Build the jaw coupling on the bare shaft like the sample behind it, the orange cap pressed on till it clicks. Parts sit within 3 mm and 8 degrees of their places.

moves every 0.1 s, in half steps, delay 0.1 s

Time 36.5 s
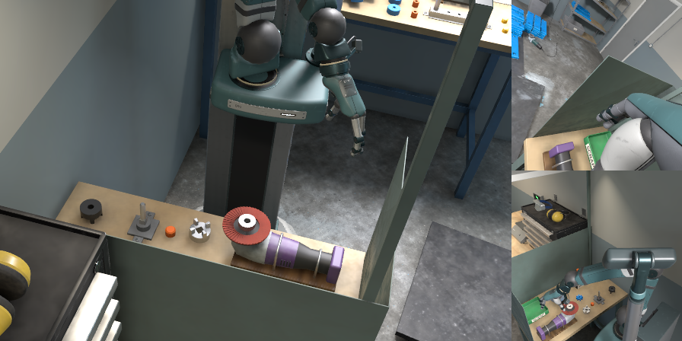C545 R571738521500600500545500411096t515488623i521606624m504606625e517656619

hold
R500496500
R500486500e500486500
R500472500e500470500
R500460500e500460500
R500452500e500460502
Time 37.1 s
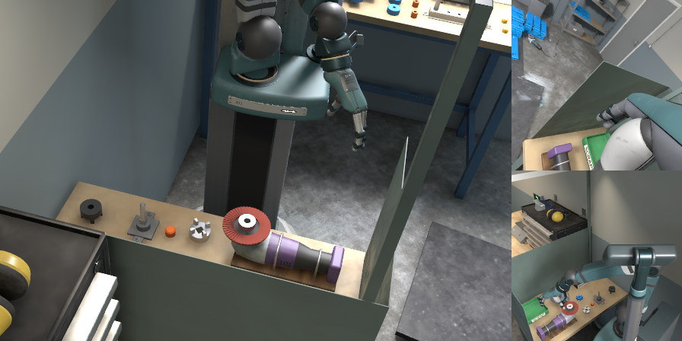C545 R571733521500600500545500411096t515488623i521606624m504606625e517653619

R500448500e498460504
R500456500e500460502
R500460500e500460500
R500462500e500460500
R500460500e500460500
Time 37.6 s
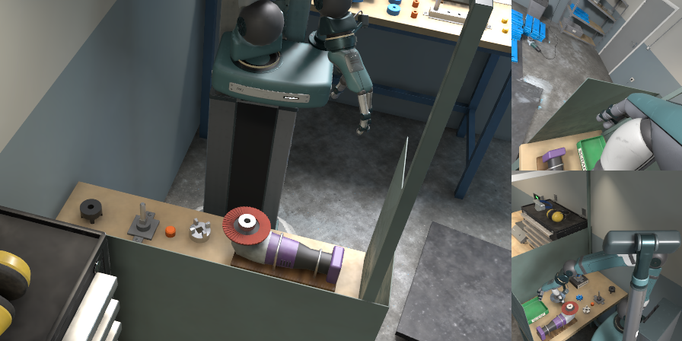C545 R571721521500600500545500411096t515488623i521606624m504606625e516642620

R498460500e500460500
R498462500e500460500
R500462500e500460500
R500462500e500460500
R500462500e500460500
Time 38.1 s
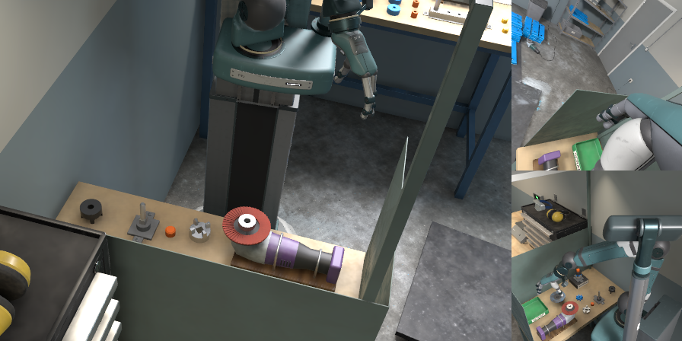C545 R571709520500600500545500411096t515488623i521606624m504606625e516631620

R500464500e500460498
R500472500e502458496
R500486500e502472496
R500496500
hold
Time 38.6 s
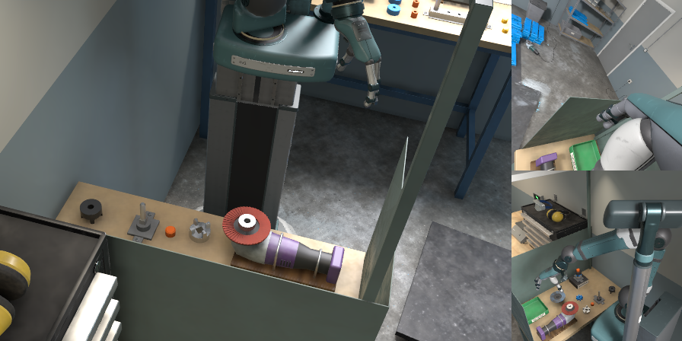C545 R571703521500600500545500411096t515488623i521606624m504606625e517621619

hold
hold
R498500498t500501500i500499500m500499500
R488512490500504500500t500512501i500488501m500488500
R474528480500508500500t500511501i500487501
R459546469500512502500t500508501i500494501m500489500
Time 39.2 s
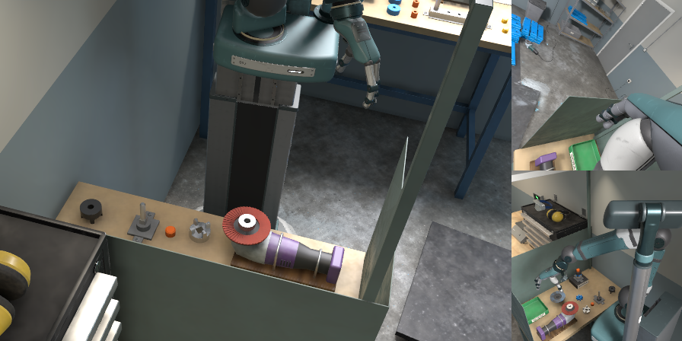C545 R570704520500600500544500410096t515491624i521602625m504604625e517621619

R447560461498514502500t500504500i500497500
R437568461498516502500t500506501i500496500m500499500
R431574465498516504500t500502500i500497500m500499500
R427576469498516504500t500507501i500498501m500497500
R426578475498516504500t500499500i500501500m500499500
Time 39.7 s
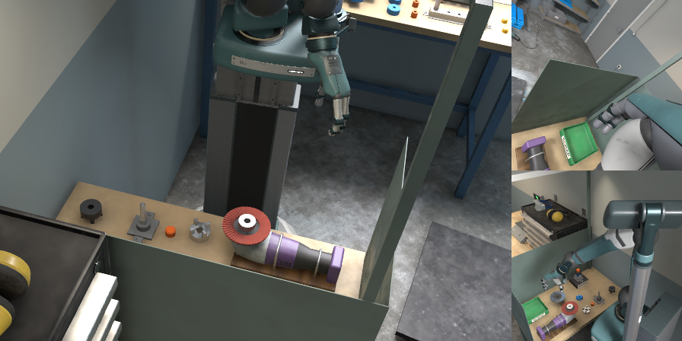C545 R556720511498600499532500405075t515502625i521591626m504593625e523620608

R426578479498514506500
R426578483498514506500t500497499
R426580487498514506500
R426582491498512506500
R426582495498512506500
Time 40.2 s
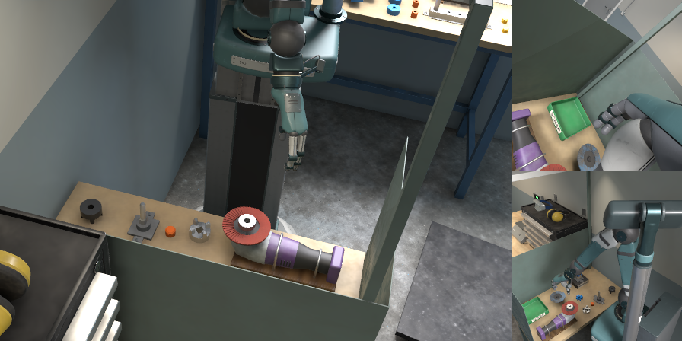C545 R537742505494600499518500402075t515502624i521592626m504592625e526621589

R428582499498512506500
R428584503498512506500
R430584505500512506500
R432586509500512506500
R436586511500512506500
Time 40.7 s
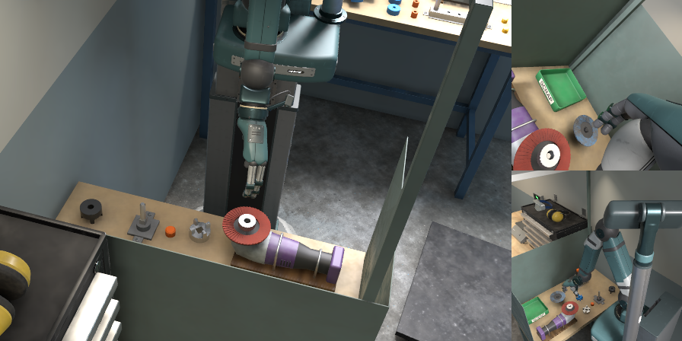C545 R519764505489599499507500400076t515502624i521592626m504592625e521629565

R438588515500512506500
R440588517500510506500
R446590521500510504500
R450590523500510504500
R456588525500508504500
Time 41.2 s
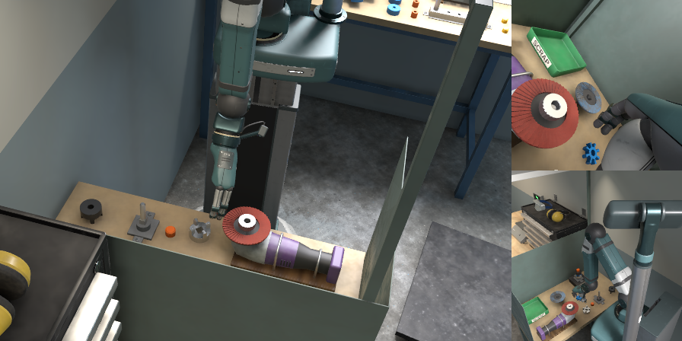C545 R503789509485599501497500400076t515501624i521592626m504592625e510648543

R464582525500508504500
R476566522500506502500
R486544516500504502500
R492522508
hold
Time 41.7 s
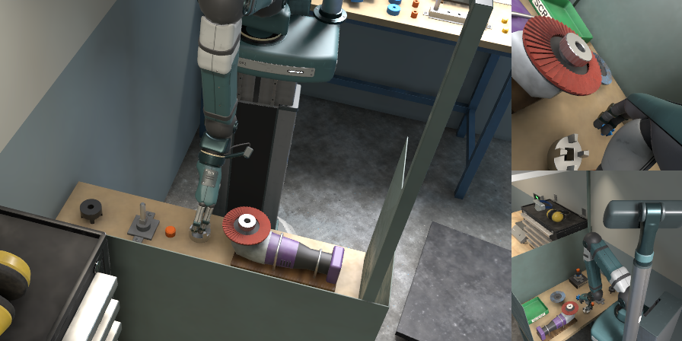C545 R495808514483599502491500400076t515501624i521592626m504592625e499668532

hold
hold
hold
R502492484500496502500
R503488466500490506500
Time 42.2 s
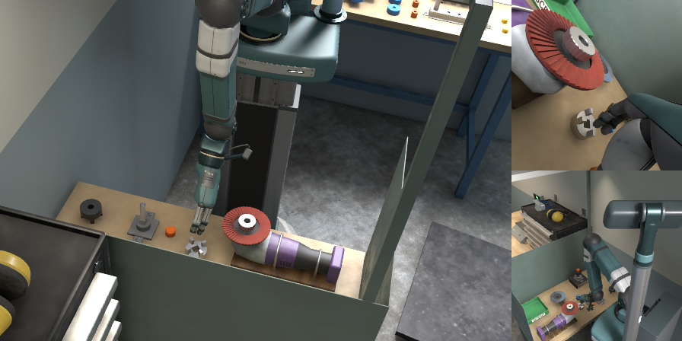C545 R495809515482598502490500400076t515501624i521592626m504592625e499669531

R497494446500484510500
R493502434500482512500
R497506442500484510500
R503508460500488506500
R502506480
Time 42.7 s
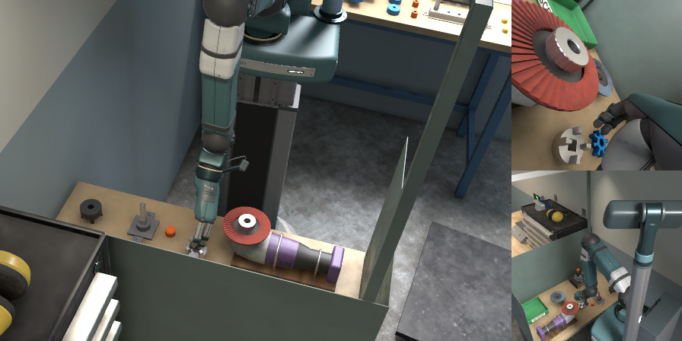C545 R494808503475597499502500400076t515501624i521592626m504592625e502668531

hold
hold
hold
R500514498t500506500i500496500m500495500
R500528498
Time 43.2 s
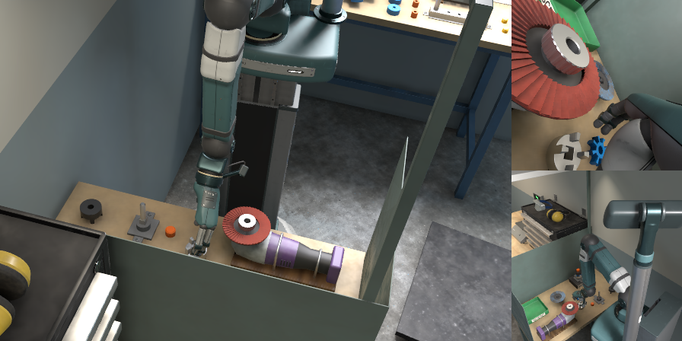C545 R494809499474596498506500400076t515501624i521592626m504592625e503669530

R500536498t500506500i500496500m500495500
R500540500t500505500i500496500m500495500
R500536502t500505500i500496500m500495500
R500530500t500505500i500496500m500495500
R500520500t500505500i500496500m500495500
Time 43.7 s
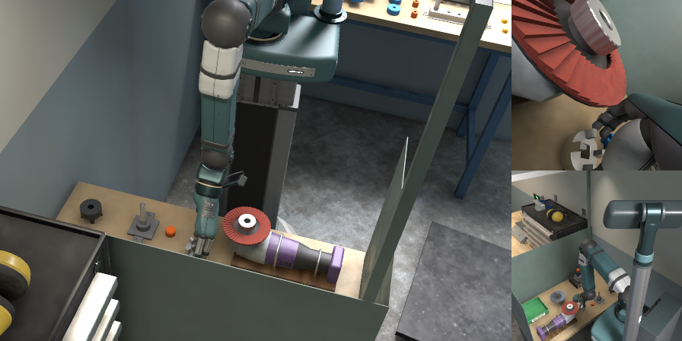C545 R494818499474596499506500400063t515509624i521587626m504586625e502679527

R500512500t500504500i500496500m500495500
R500506500t500504500i500496500m500495500
Rt500499500i500495500m500495500
Ri500495500m500499500
Ri500495500
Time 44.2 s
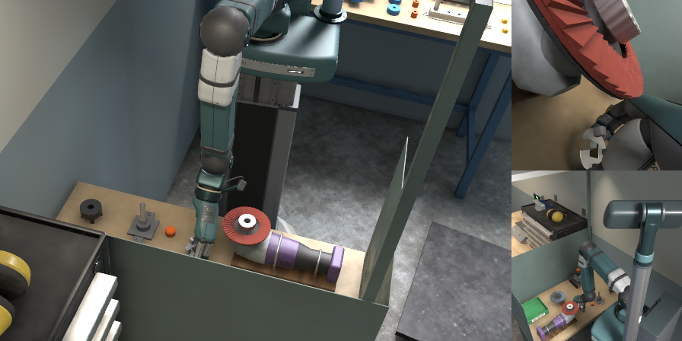C545 R494822498474596498506500400051t515514624i521580626m504578626e502682526

Rt500502500i500499500m500499500
Rt500507500i500498500m500497500
R500500500500504496500t500509499i500498499m500497499
R500500500500510492500i500496499m500497499
R498500498500514488500
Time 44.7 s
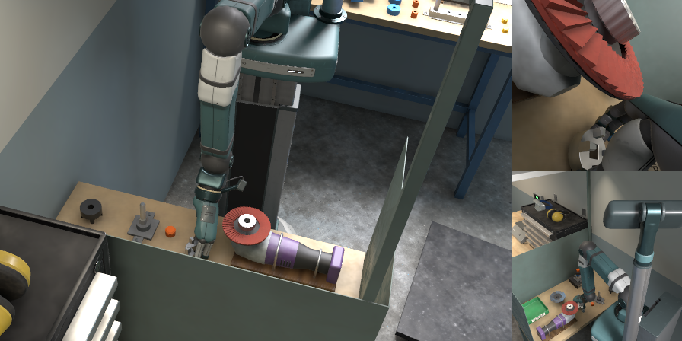C545 R494822498475597499505500400049t515513624i521578626m504577626e501682526

R496500498500520486500t501507500
R496500500498522484500m500496500
R496500500498524484500
R496502500498526482500
R496502500496526482500
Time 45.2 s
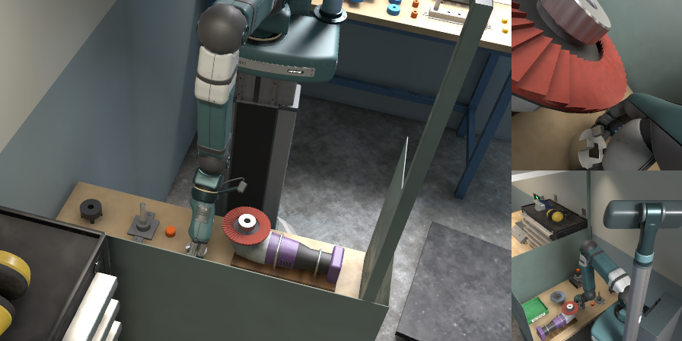C545 R493822498488599502486500401049t515514624i521578625m504577626e500681526

R496500500496526484500
R496500500494524484500
R496502500494524486500
R498502502494522486500
R498500502496516490500
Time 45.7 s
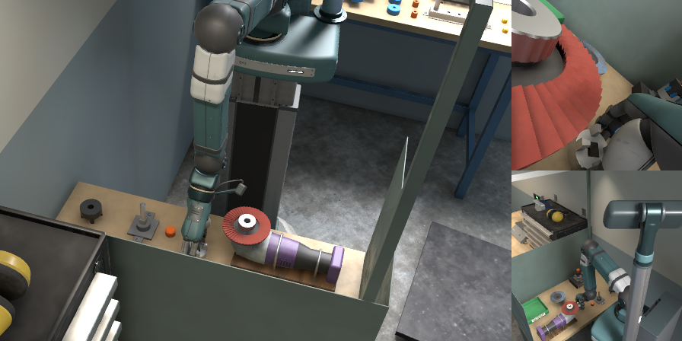C545 R493822498504600499463500407049t515514624i521578625m504577626e498681527

R498500500498510494500
R500502500498506496500
hold
R500500500
hold
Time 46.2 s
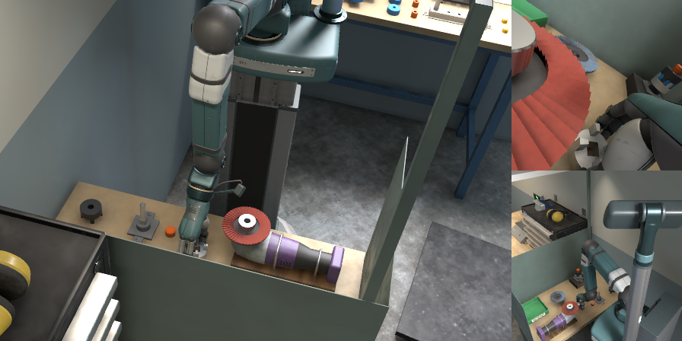C545 R493822498510599495455500411049t516513625i521578625m504577626e497682527

Rt500509499i500495500
R500494500t500511499i499493500m500496499
R498486504t500512499
R492472512500502500500m500495499
R484458518500504500500i500493499
R468440525500508502500
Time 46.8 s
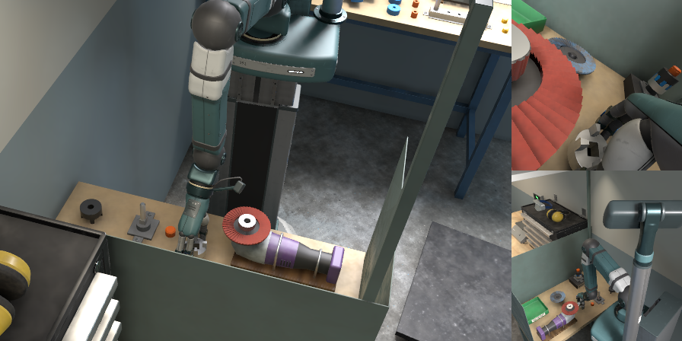C545 R492819499509599496454500411048t515514625i521578626m504577626e497679528

R453430531502512502500
R441428533502514502500
R433432535502514504500
R427440537502516504500
R423450537502518502500
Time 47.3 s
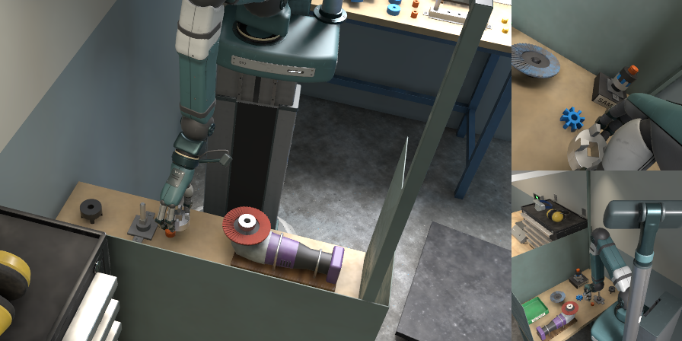C545 R479801507507600495445500417048t515514625i521577626m504576626e491661540

R421468537502518502500
R425486535502518502500
R444504527502514502500
R464514519502508502500
R482512512
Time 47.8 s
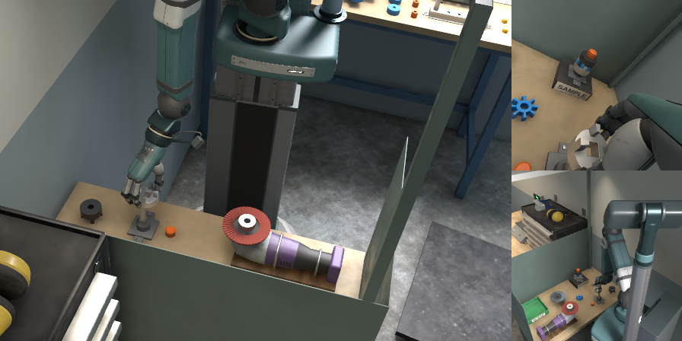C545 R461794516505600496432500426048t515514625i521577626m504576626e482655550

R492504504
hold
hold
R498508500500502500500
R498518502
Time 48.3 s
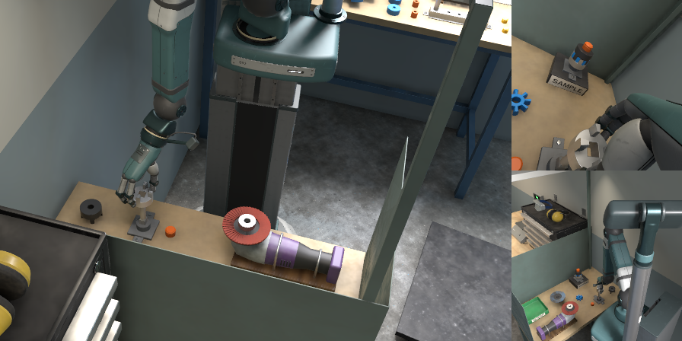C545 R458796517504600496431500427048t515514625i521577626m504576626e480656551

R500526502
R500530500
R502542500
R502548502
R502546504
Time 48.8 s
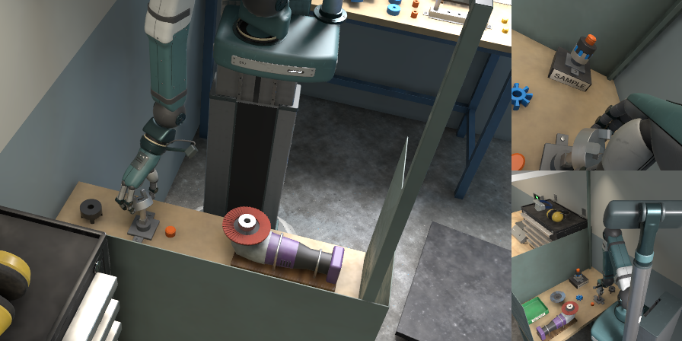C545 R458803517504600496431500428048t515515625i521578626m504576626e477663547

R500538500t499510498i499493499m501494498
R500530500t499508498i500494499m500495499
R500526500t500506499i500495499
R500522500t501505500i500496500m500497501
R500518500t501502500i500498500
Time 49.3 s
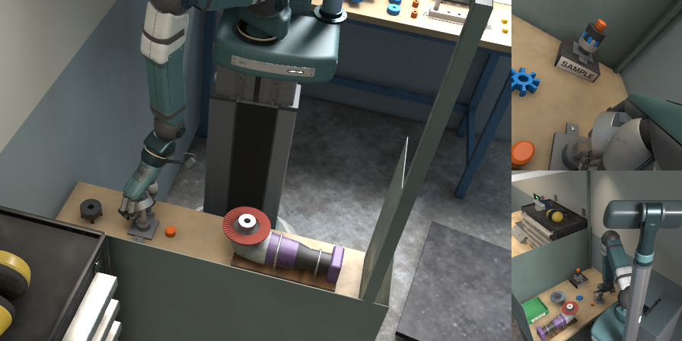C545 R458813518504600496431500428024t515528622i521567624m504568624e474673544

Rt500502500i500498500m500498500
Rt500502500
hold
Ri500498500
hold
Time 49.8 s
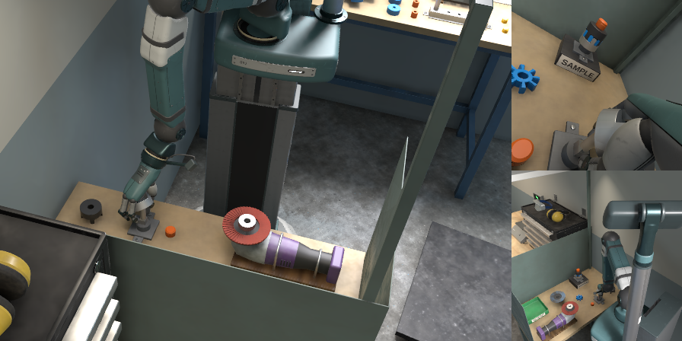C545 R457814518502600496432498427021t516530623i521566624m504566624e473674544

R504506496500504494500t500501500i500499500
R504500494t500499500i500501500m500501500
R508498490t500496500i500503500m500504500
R510496490t500494500i500505500m500506500
R510494490t500486501i500514501m500512501
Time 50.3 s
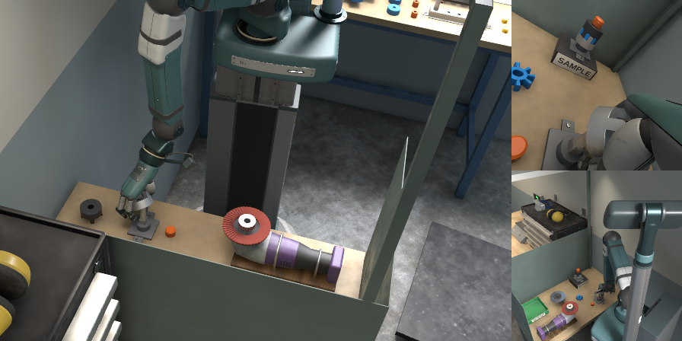C545 R456813519502600496431498428023t516529623i521567624m504566624e473673545

R506490494t500484501i500511501m500511501
R504486496t500488501
R504484496t500496500
R504484498
R500484500
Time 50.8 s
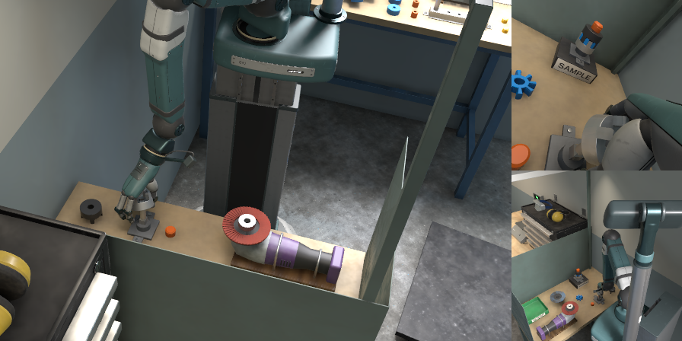C545 R458810517504600496430500428053t515512624i521580626m504580625e474670545

R500488500
R500494500
hold
hold
hold
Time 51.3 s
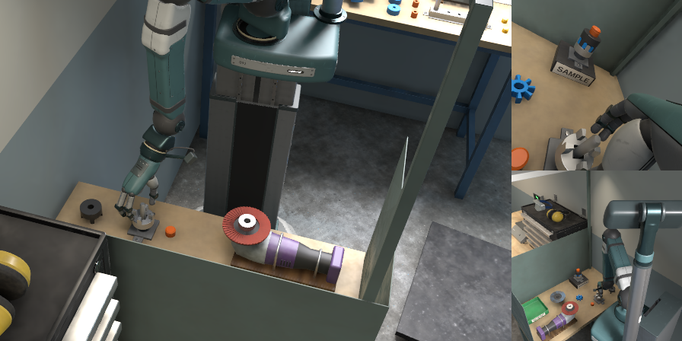C545 R458808517504600496430500428052t516513624i521580626m504580625e475667546

hold
R506486490500498500500t500489500i500512500m500512500
R516474476498496498500t500488500m500513500
R533476455494498494500
R545486433490500490500m500504500
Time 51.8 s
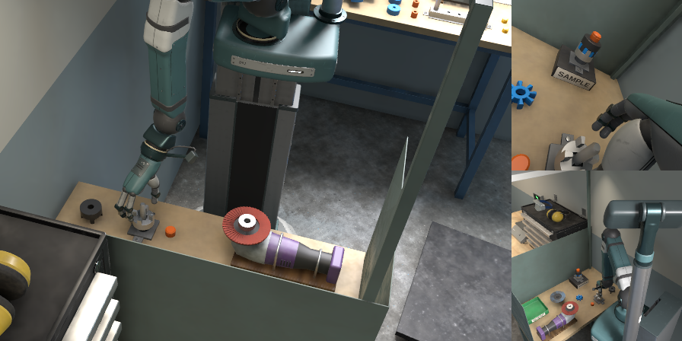C545 R459805515505600495431500427068t515506624i521589626m504588625e477665546

R547500421486504488500
R548512415484508486500
R547522417484508484500
R543528425486506486500
R531524443490504490500
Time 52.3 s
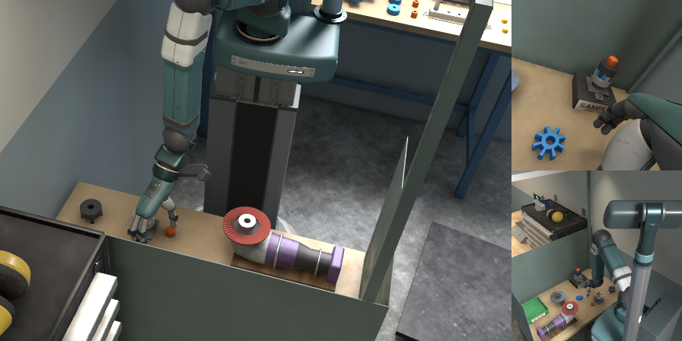C545 R472806494516597483428500430076t515501624i521592626m504592625e487668537

R521516462494502494500
R512508482
R504502494
hold
hold
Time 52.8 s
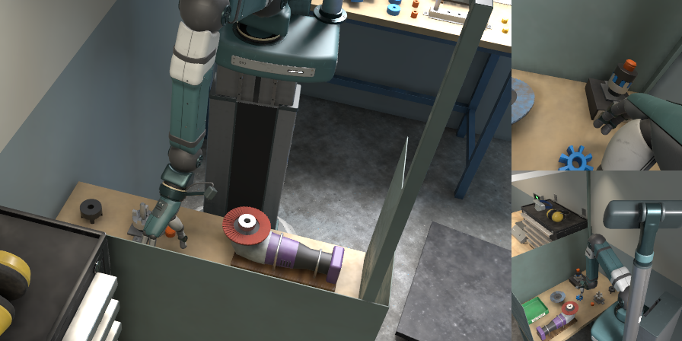C545 R477810485521595478427500431076t515501624i521592626m504592625e491674533

R500514500t500507501i500496500m500495500
R500528500
R500536500t500507500i500496500m500495500
R500540500i500496500m500495500
R500536500t499503500i500496500m500495500
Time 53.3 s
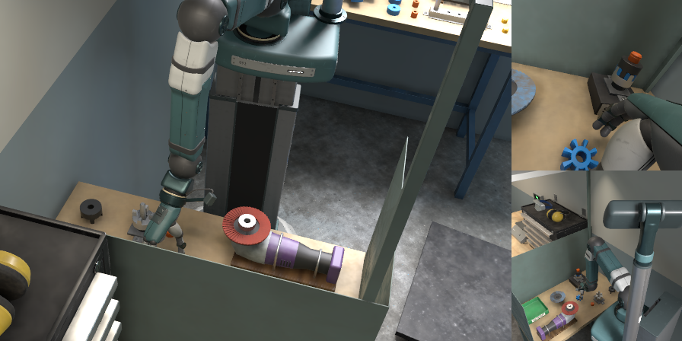C545 R477816485521595478427500431065t516508625i521588626m504587625e490679531

R500530500t499504500i500496500m500495500
R500520500t500505500i500496500m500495500
R500512502t500504500i500495500m500495500
R500506500t500504500i500495500m500495500
Rt500504500i500495500m500495500
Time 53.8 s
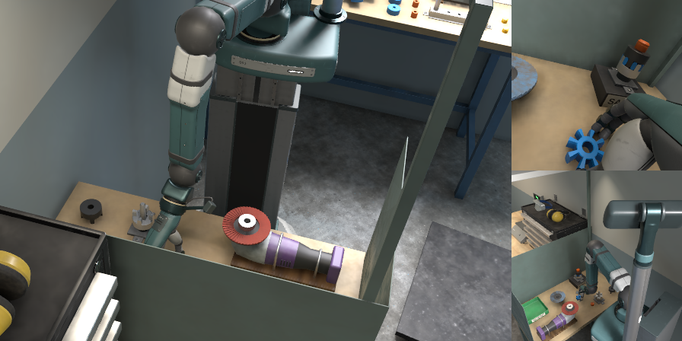C545 R477822484521595478427500431053t515513624i521581626m504581625e489685529

Rt500499500i500499500m500495500
Rm500495500
Rm500495500
Rm500495500
R502502500504496502500m500498500
R502504500506490504500t500505500i500497500m500499500
R502504498510486508500t500508499i500495499
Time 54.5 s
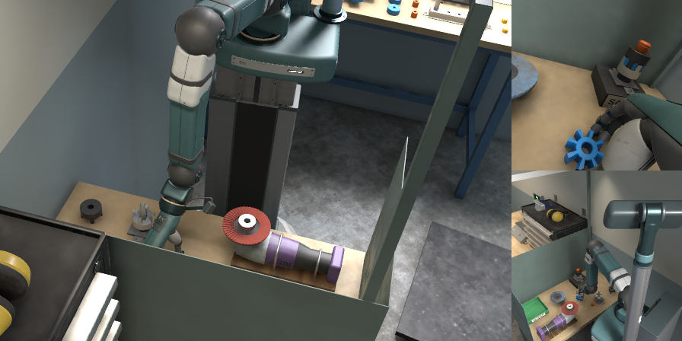C545 R477822484520596479429500430051t515512624i521580626m504575625e489685529

R504502498512480510500m500499500
R504502496512476514500t500508500i500496500m500498500
R504500494512476514500t500507500i500496500
R504500496510476514500
R504500498508478512500m500497499
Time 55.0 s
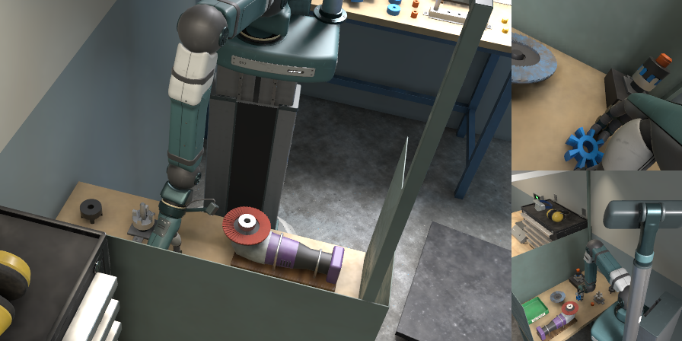C545 R477822484512599491442500419048t515514625i521579625m504575625e490684529

R502500498508484510500
R500502498504488506500
R500502498502494504500
hold
hold
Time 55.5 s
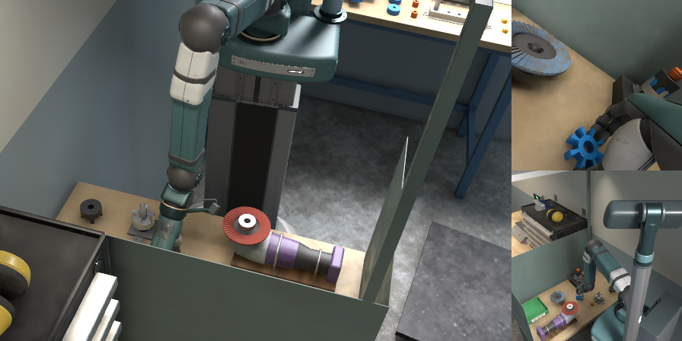C545 R477822484505600498454500411048t515514625i521579625m504575625e491683529

R500496502t500510498i500493499m500497499
R498488506
R492474512500504500500t500511498i499492499m500496499
R486462522500506500500t501511499
R479446536500508500500
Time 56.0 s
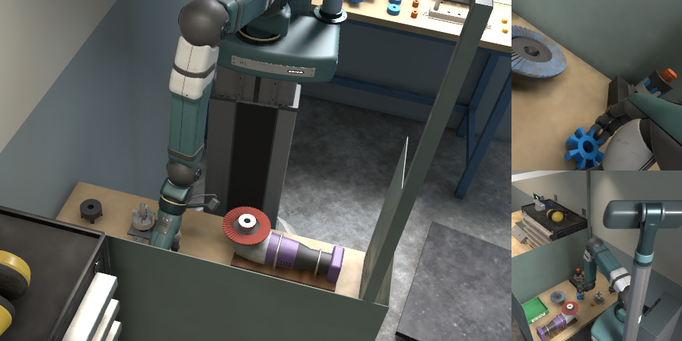C545 R476819485505600497453500412047t515514624i521578625m504574625e491681530

R473434544500510500500
R469428551500512500500
R465430555500512500500
R459440561502514500500
R457450567502518500500
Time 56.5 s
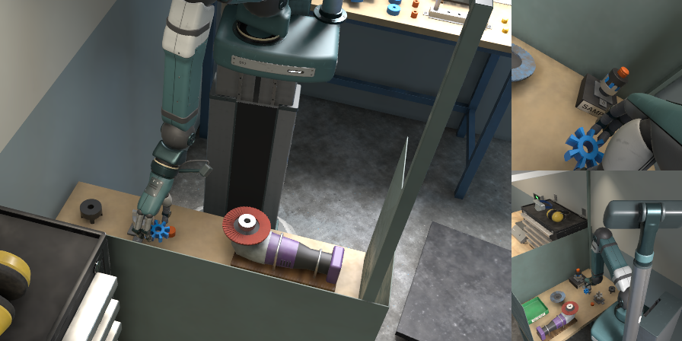C545 R468800499504600496443499418047t515514624i521578625m504574625e488663540

R457468571500518500500
R459486569500518500500
R469504553502514500500
R481514536502508500500
R492512520
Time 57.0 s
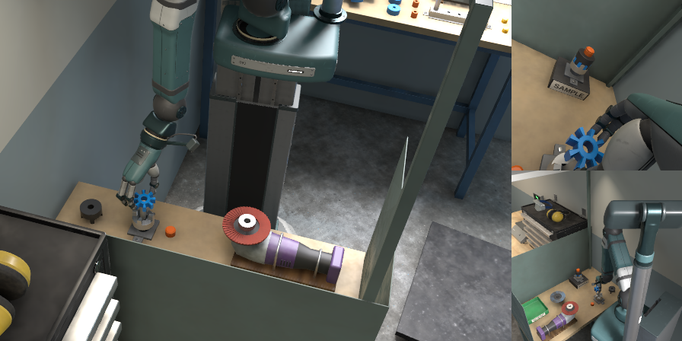C545 R459795515504600496432500427047t515514624i521578625m504574625e481655550

hold
hold
hold
R498508500498504500500
R498516500498504498500
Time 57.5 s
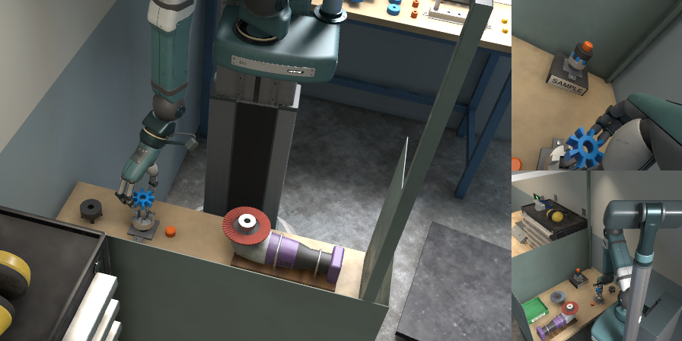C545 R458797517504600496431500428047t515514624i521578625m504574625e480656550

R498524500
R498528500
R500534500502496502500
R500536500502494504500
R500532500
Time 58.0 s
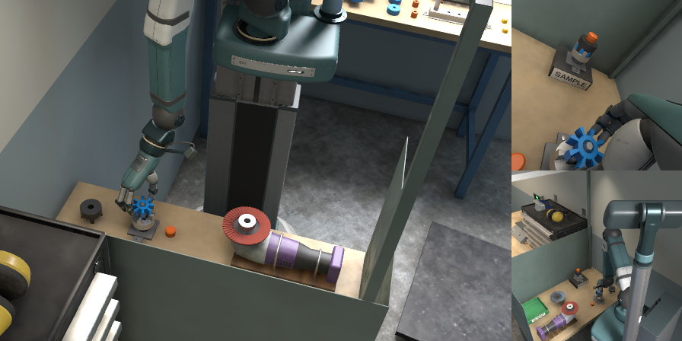C545 R458804517504600497431500427047t515514624i521578625m504574625e477663547

R500528500
R500524500
R500518500t499512499
R500510500
hold
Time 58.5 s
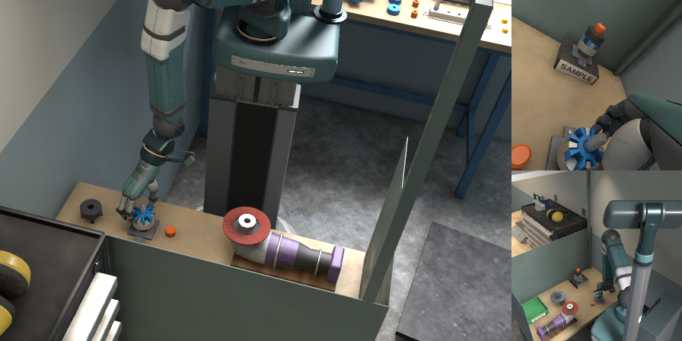C545 R458811517503600497432500427047t515514624i521578625m504574625e475670545

hold
Rt500508499i500494499
R500498500t500503500i500498500m500499500
Rt500499500i500501500m500501500
R500498502t500497500i500503500m500503500
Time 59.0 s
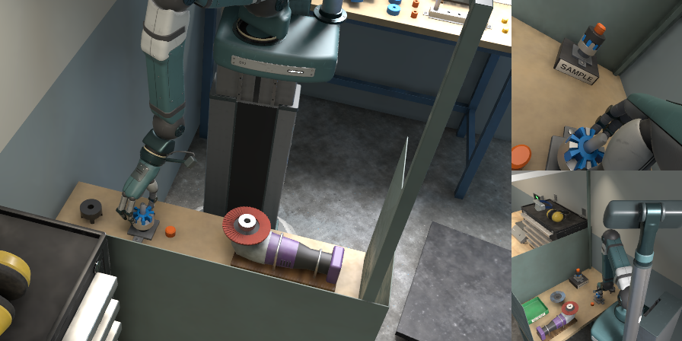C545 R458811517503600497432500427048t514514624i521578625m504574625e475670544

R500492502t500495500i500505500m500505500
R498484502t501485500i500516500m500518500
R492476506500502500500t501489500i500512500m500516500
R482472512502504500500t501493500
R458474517502508500500i500501500
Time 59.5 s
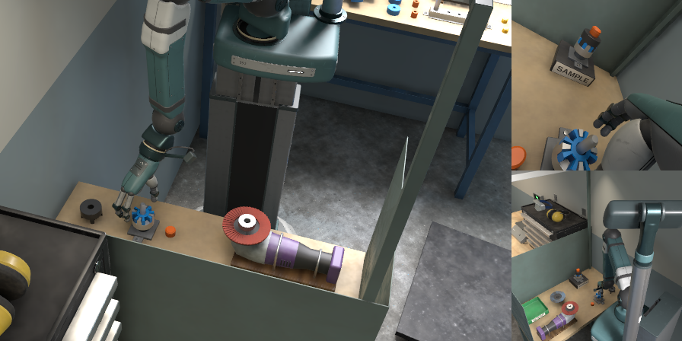C545 R456807518503600497431500428076t515501625i521593625m504591625e475667546

R434482523502512502500
R418494519502514502500
R412502512502512502500
R414508510504510502500
R420512509504508502500
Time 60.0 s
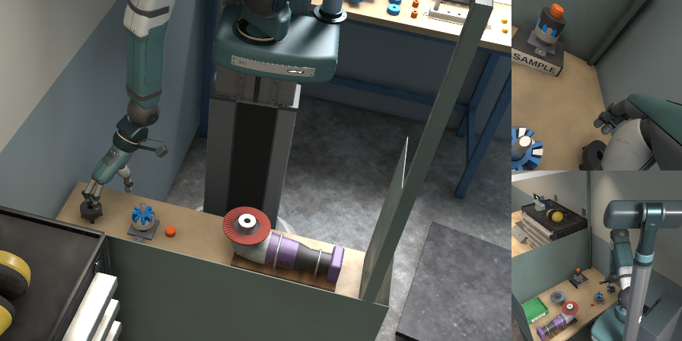C545 R440804522502600498424500435077t515501625i521593626m504593625e469664554

R440508507502506502500
R460504505500504502500
R480502504
hold
R498500502
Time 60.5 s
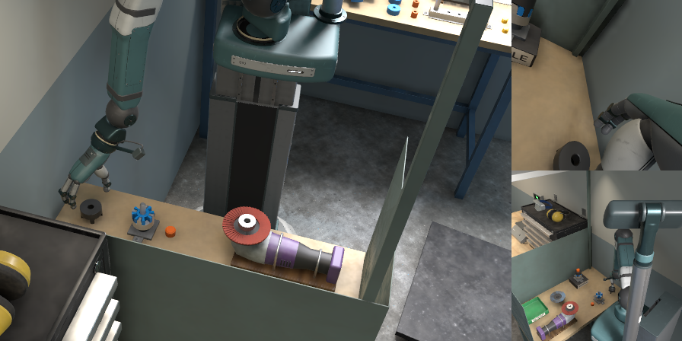C545 R426806523501600500421501439077t515501625i521593626m504593625e463668557

hold
R500502500t500504500i500496500m500495500
R500512500
R500526500t500504500i500496500m500495500
R500536500t500504500i500496500m500495500
R500540500t500504500i500496500m500495500
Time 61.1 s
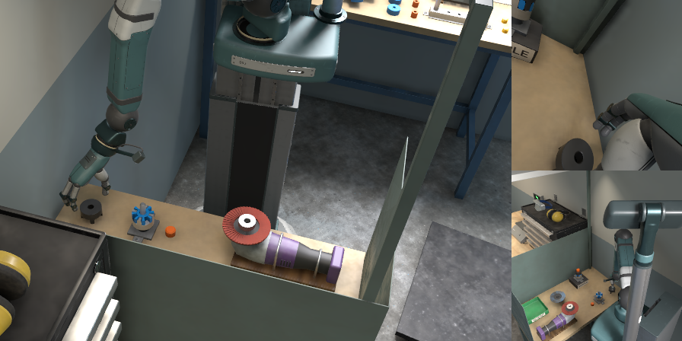C545 R425810523500600500421500439069t515505625i521589626m504588625e462671557

R500536502t500504500i500496500m500495500
R500530502t500504500i500496500m500495500
R500522500t500504500i500495500m500495500
R500512500t500504500m500495500
R502506500500500500500t500504500i500495500m500495500
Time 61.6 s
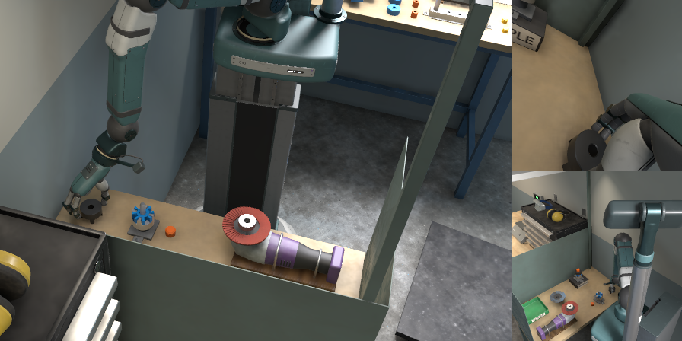C545 R425818523500600500421500439057t515510625i521583626m504581625e460679555

Rt500504500i500495500m500495500
Rt500504500i500495500m500495500
Rt500499500i500495500m500501500
Rt499500500i500499500m500499500
Rt500505500i500498500m500498500
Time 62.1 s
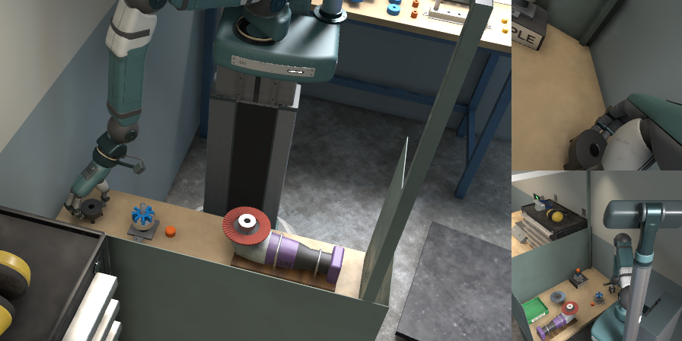C545 R425818523500600500421500439050t516512625i521576626m504577625e460679555

Rt500509499i500497499m500497499
hold
R500498500t500510499i500495499m500496499
R502492500t500511499i500493499m500495499
R506482500
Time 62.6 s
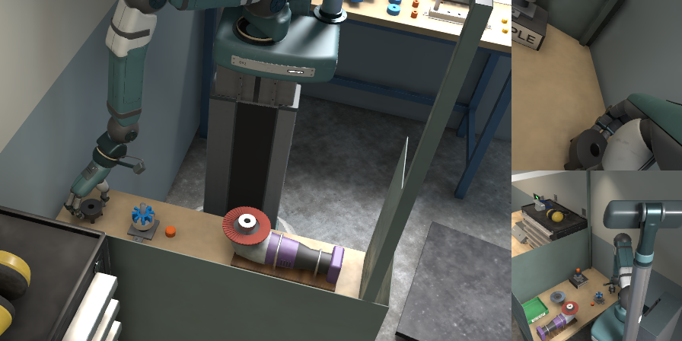C545 R425818523500600500421500439048t515514624i521576625m504576625e460679555

R516466498500496500500t501511499i500493499
R528448494500494502500
R546430491502490502500
R560418487502484502500
R570420483504482502500
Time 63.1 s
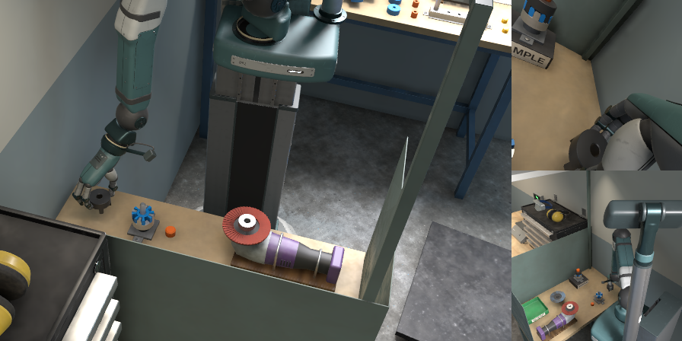C545 R433805522499600501425500434047t516514624i521576625m504576625e465668555

R578430479504478502500
R588450476502476502500
R590472476502476500500
R572494481502482500500
R546510487500488500500
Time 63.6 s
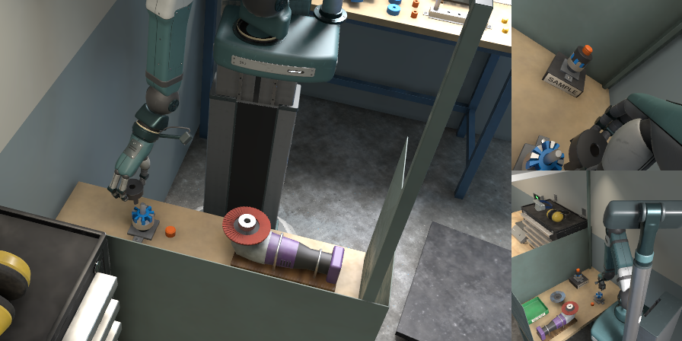C545 R455791517496600502440500420047t516514624i521576625m504576625e480652554

R524512492
hold
hold
hold
R500514498502498500500
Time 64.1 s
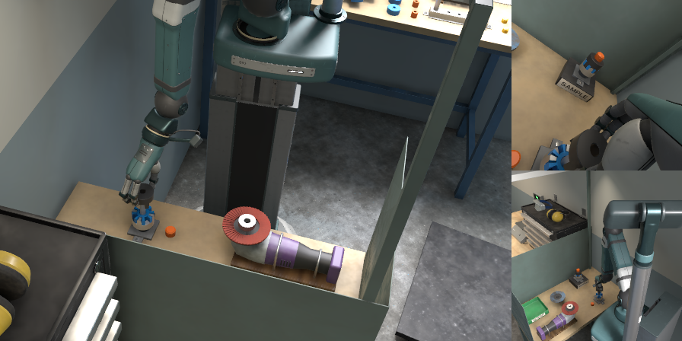C545 R459793516496600502443500418047t516514624i521576625m504576625e482653551

R498528498
R498530498
R498526500
R500524500
R500526500
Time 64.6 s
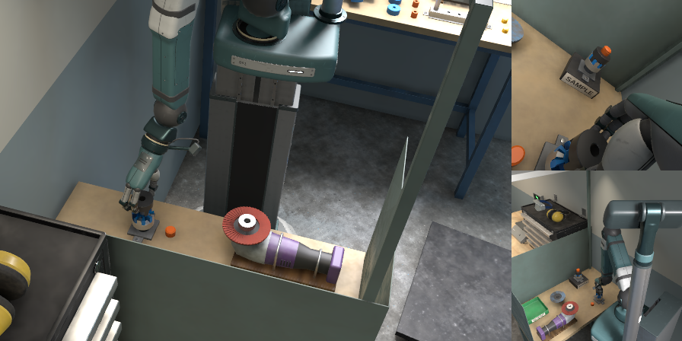C545 R459800515496600503444500417047t516514624i521576625m504576625e480659548

R500526500
R500524500
R500520500
R500518500
hold
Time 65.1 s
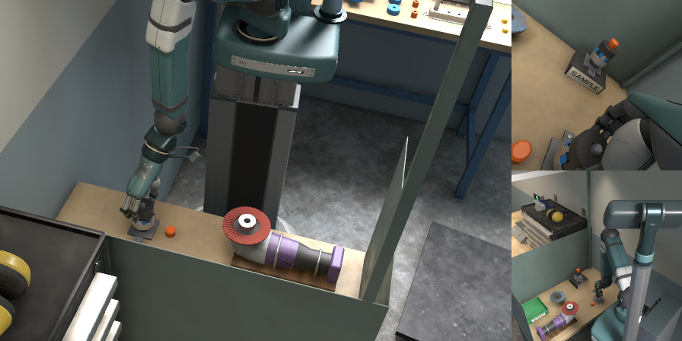C545 R459806515496600503444500417047t516514624i521576625m504575625e478665545

R500502500
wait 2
Rt500509499i499495499m501496499
R500498500t500503500i500498500m500499500
Rt500499500i500501500m500501500
R500498500t500497500i500503500m500503500
R500490502t500495500i500505500m500505500
R500484500t500493500i500509500m500509500
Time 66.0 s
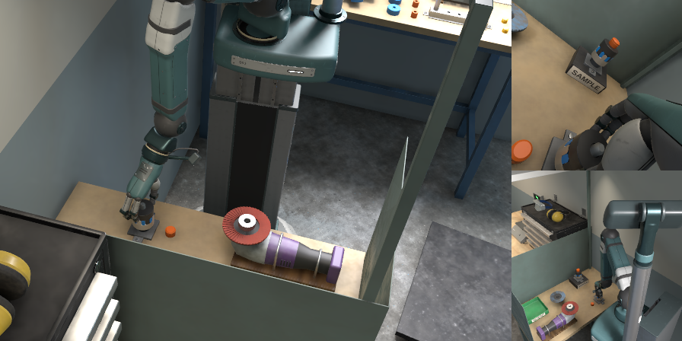C545 R459807515496600503444500417050t516512625i521577625m504577625e478666545

R506482496502498498500t499497500i500507500
R516482492502496498500
R532490485498494498500m500501500
R548504477496492498500t500501500
R560520483496492496500
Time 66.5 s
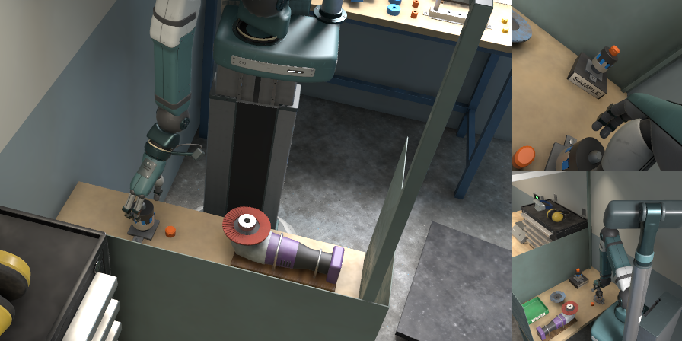C545 R461803514497600503446501416063t515507625i521585625m504585625e481662545

R562530493496492496500
R550528503
R532520511498498498500
R516510508
hold
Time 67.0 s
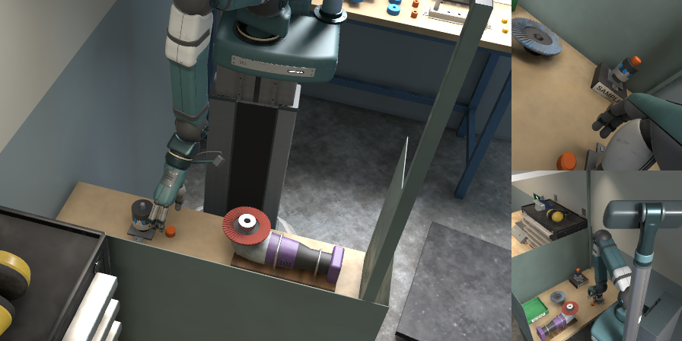C545 R476809513500600500451500413062t515508625i521585625m504585625e486668538

hold
hold
R500504500t500505500i500494500m500495500
R500508500
R500508500m500495500
R500508500t500504500i500495500m500495500
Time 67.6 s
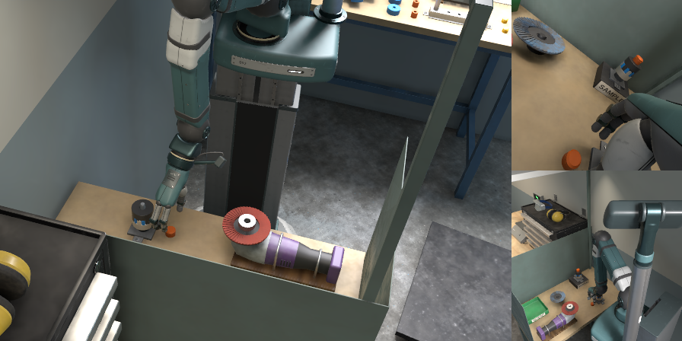C545 R477810513500600500451500413056t515511625i521581625m504582625e486669537

R500510500t500504500i500495500m500495500
R500516500t500504500i500495500m500495500
R500528500t500504500i500495500m500495500
R500538500t500504500i500495500m500495500
R500536500t500504500i500496500m500495500
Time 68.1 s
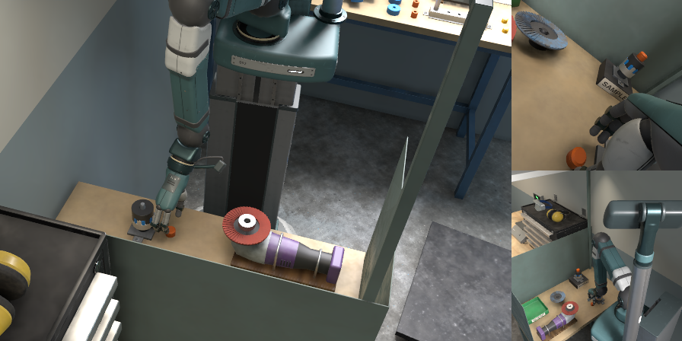C545 R477815513500600500451500413043t515516625i521574625m504575625e485674536

R500530500t500504500i500496500m500495500
R500520500t500505500i500496500m500495500
R500512500t500505500i500496500m500495500
R500506500t500505500i500496500m500495500
Rt500505500i500496500m500495500
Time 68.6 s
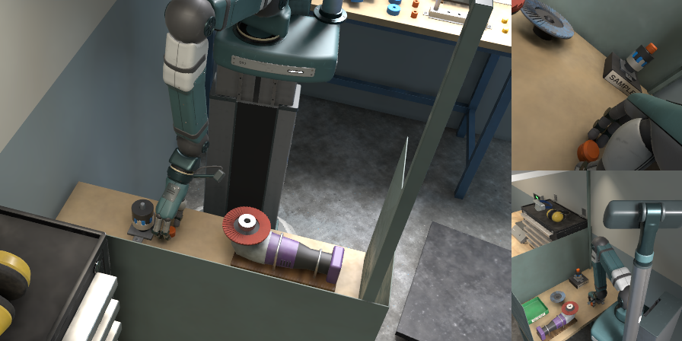C545 R476821513500600500451500413032t516522625i521569625m504568625e484681533

Rt500505500i500496500m500495500
Rt499505500i500496500m500494500
Rt499501500i500495500m500494500
Rt500503499i500499500m500499499
Rt501509498i500497499m500498499
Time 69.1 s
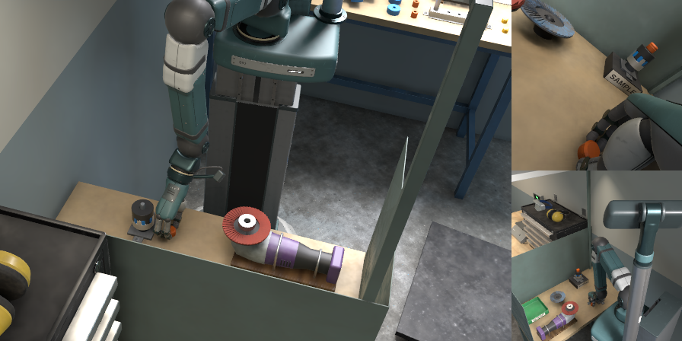C545 R476822513500600500451500413020t515526625i521563626m504561626e484681533

Rt501515496i499495498m501498498
R500498500t501515496i499493497m501496498
R502494500t501515496i499491497m501494497
R502486498t501514496
R504472494500498500500
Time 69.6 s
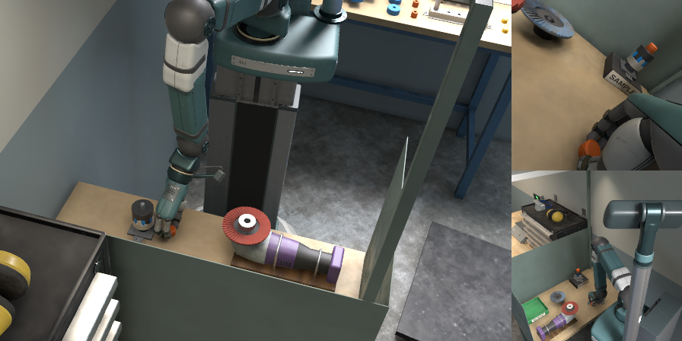C545 R477821513500600500451500413018t516529624i521563625m504561626e484681533

R506454490m500494498
R500432492
R488416496500502500500
R468416503500508500500
R452428511500512500500
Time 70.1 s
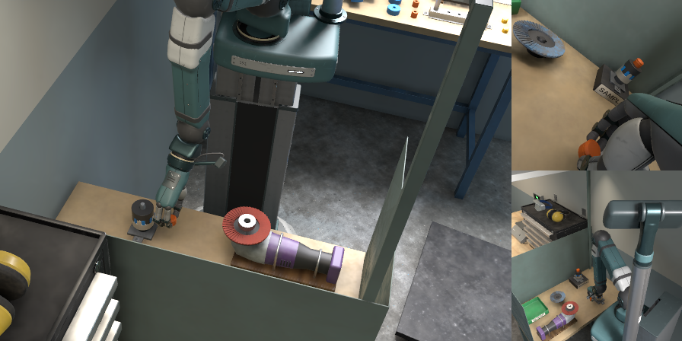C545 R476807511500600500451500413018t516529624i521563625m504561625e487666539

R440450517500516500500
R434472519500518500500
R446496517502514500500
R464510513502508500500
R480510508500504500500
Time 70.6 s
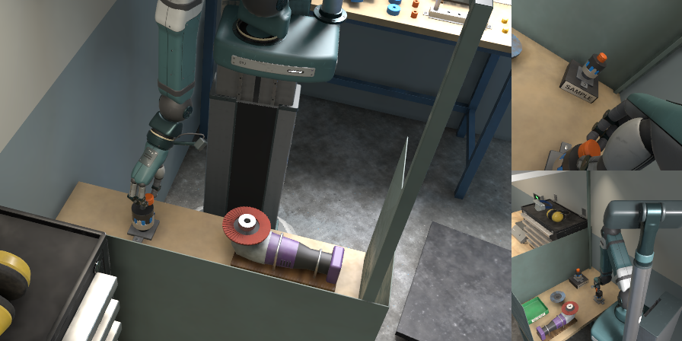C545 R462795515500600500440500420018t516529624i521563625m504561625e483655549

hold
hold
R500500500500500500500
R500502500
R498510500
R498518502
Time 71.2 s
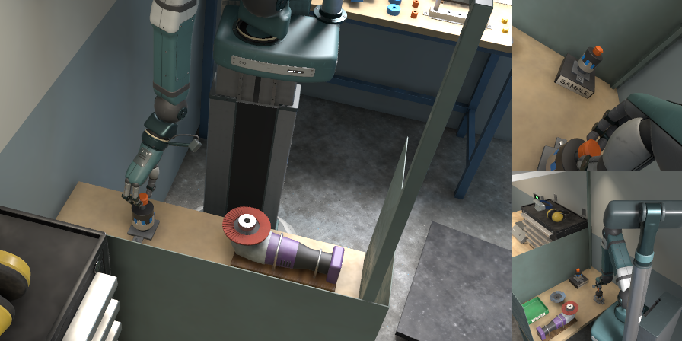C545 R459797516500600500438500421018t516529624i521563625m504561625e481656549

R500522500t500513497
R500518500
R500512500
hold
hold
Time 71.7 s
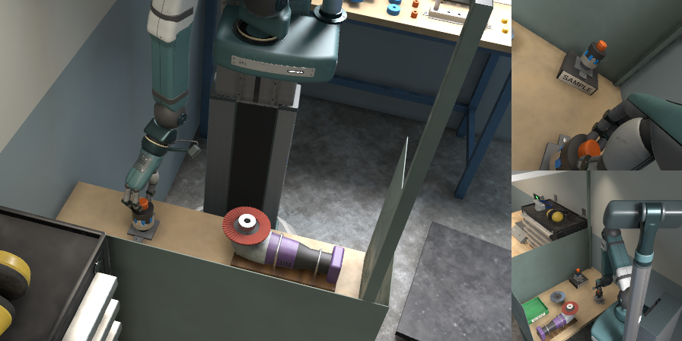C545 R459801516500600500438500421018t516529625i521563625m504561625e479661547

R500498502t500510497i500494498m500496498
Rt500503499i500498499m500498499
R500498500t500499500i500501500m500501500
R500496500t500497500i500503500m500503500
R500488500t500495500i500505500m500505500
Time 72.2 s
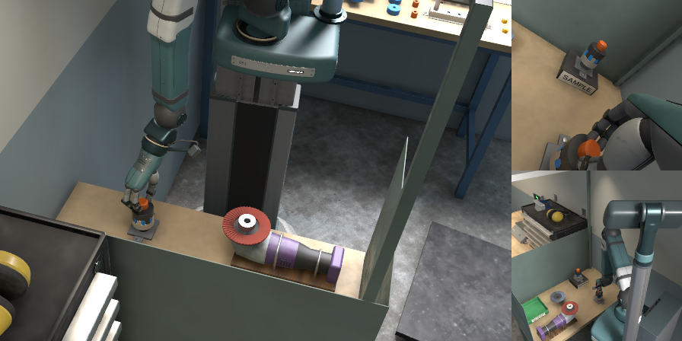C545 R459801516500600500438500421020t516528624i521564625m504562626e479661547

R502480502t500493500i500508500m500511500
R508476512t499496500i500506500m500508500
R512476520i500503500
R516490520
R516506514
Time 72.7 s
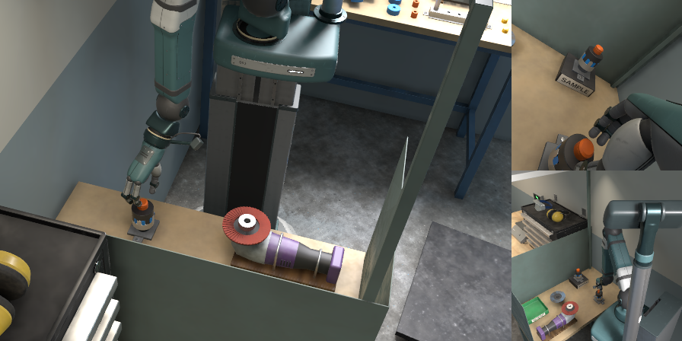C545 R461796518500600500438500421035t515522625i521571625m504572626e481656550

R510516506m500499500
R502518502
R502520502
R502524502i500501501
Rm501501501
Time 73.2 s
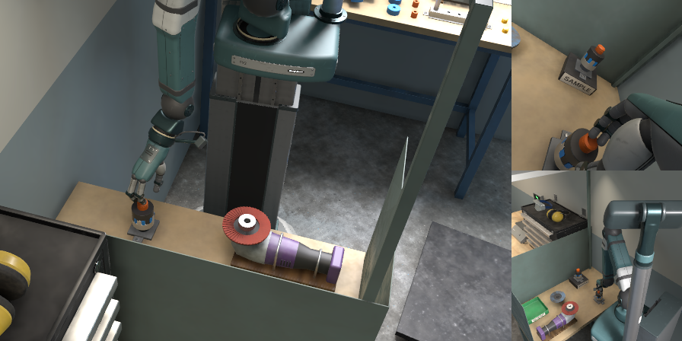C545 R462798520499600499438499421034t515522625i521570624m504570624e480657549

R502522504m501502502
Ri500503502m501503502
Ri500504502
R502520504t500495500i500511502m500510502
R502506504t500483500i500526501m500525501
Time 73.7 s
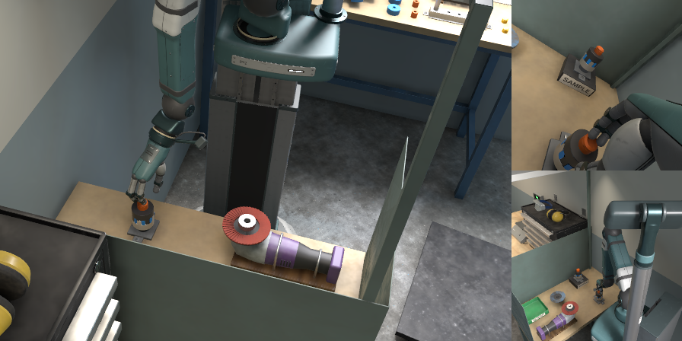C545 R462798520499600498438497422033t515522625i521569625m504570625e480658549

R502488502i500529499m500527500
R498456498i500528498m500524499
R498426502i500504499m500505499
R500414504i500494500m500495500
R500420502i500490501m500492500
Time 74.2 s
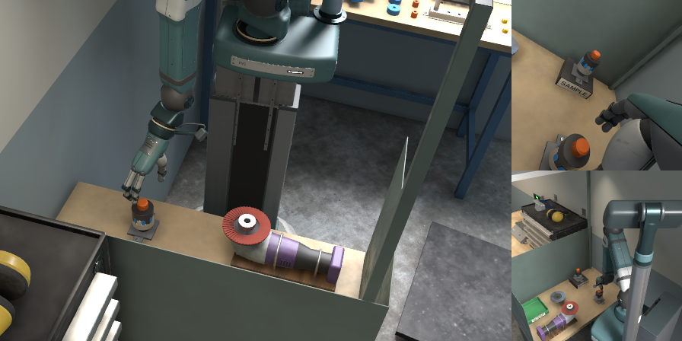C545 R463791520500600500438500421078t515506625i521599625m504597625e485649554

R500440498
R500460498
R500480500
hold
hold
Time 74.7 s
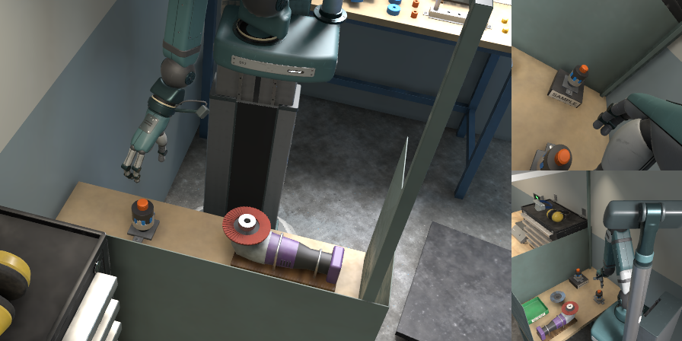C545 R463774520500600500438500421070t515504625i521590626m504590625e492637564

hold
hold
hold
hold
hold
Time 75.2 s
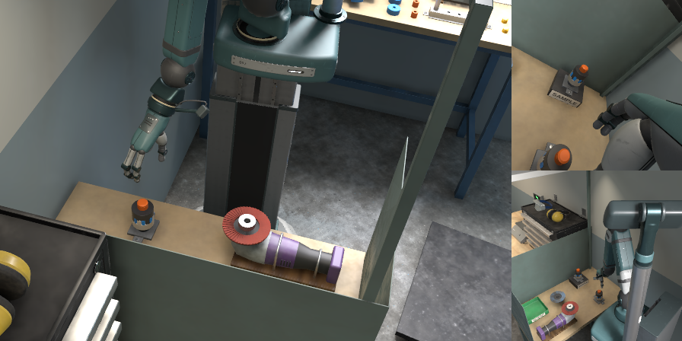C545 R463774520500600500438500421070t515504625i521590626m504590625e492637564

hold
hold
hold
hold
hold
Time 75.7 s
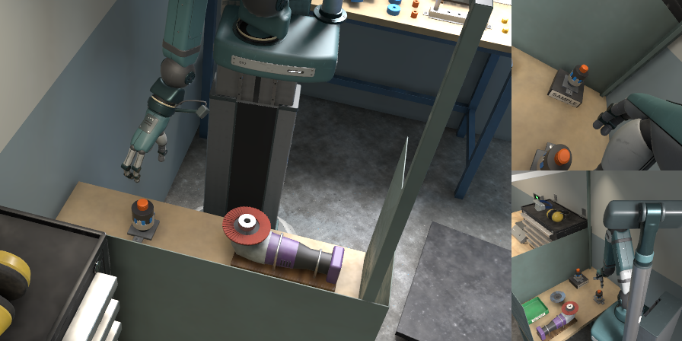C545 R463774520500600500438500421070t515504625i521590626m504590625e492637564

done
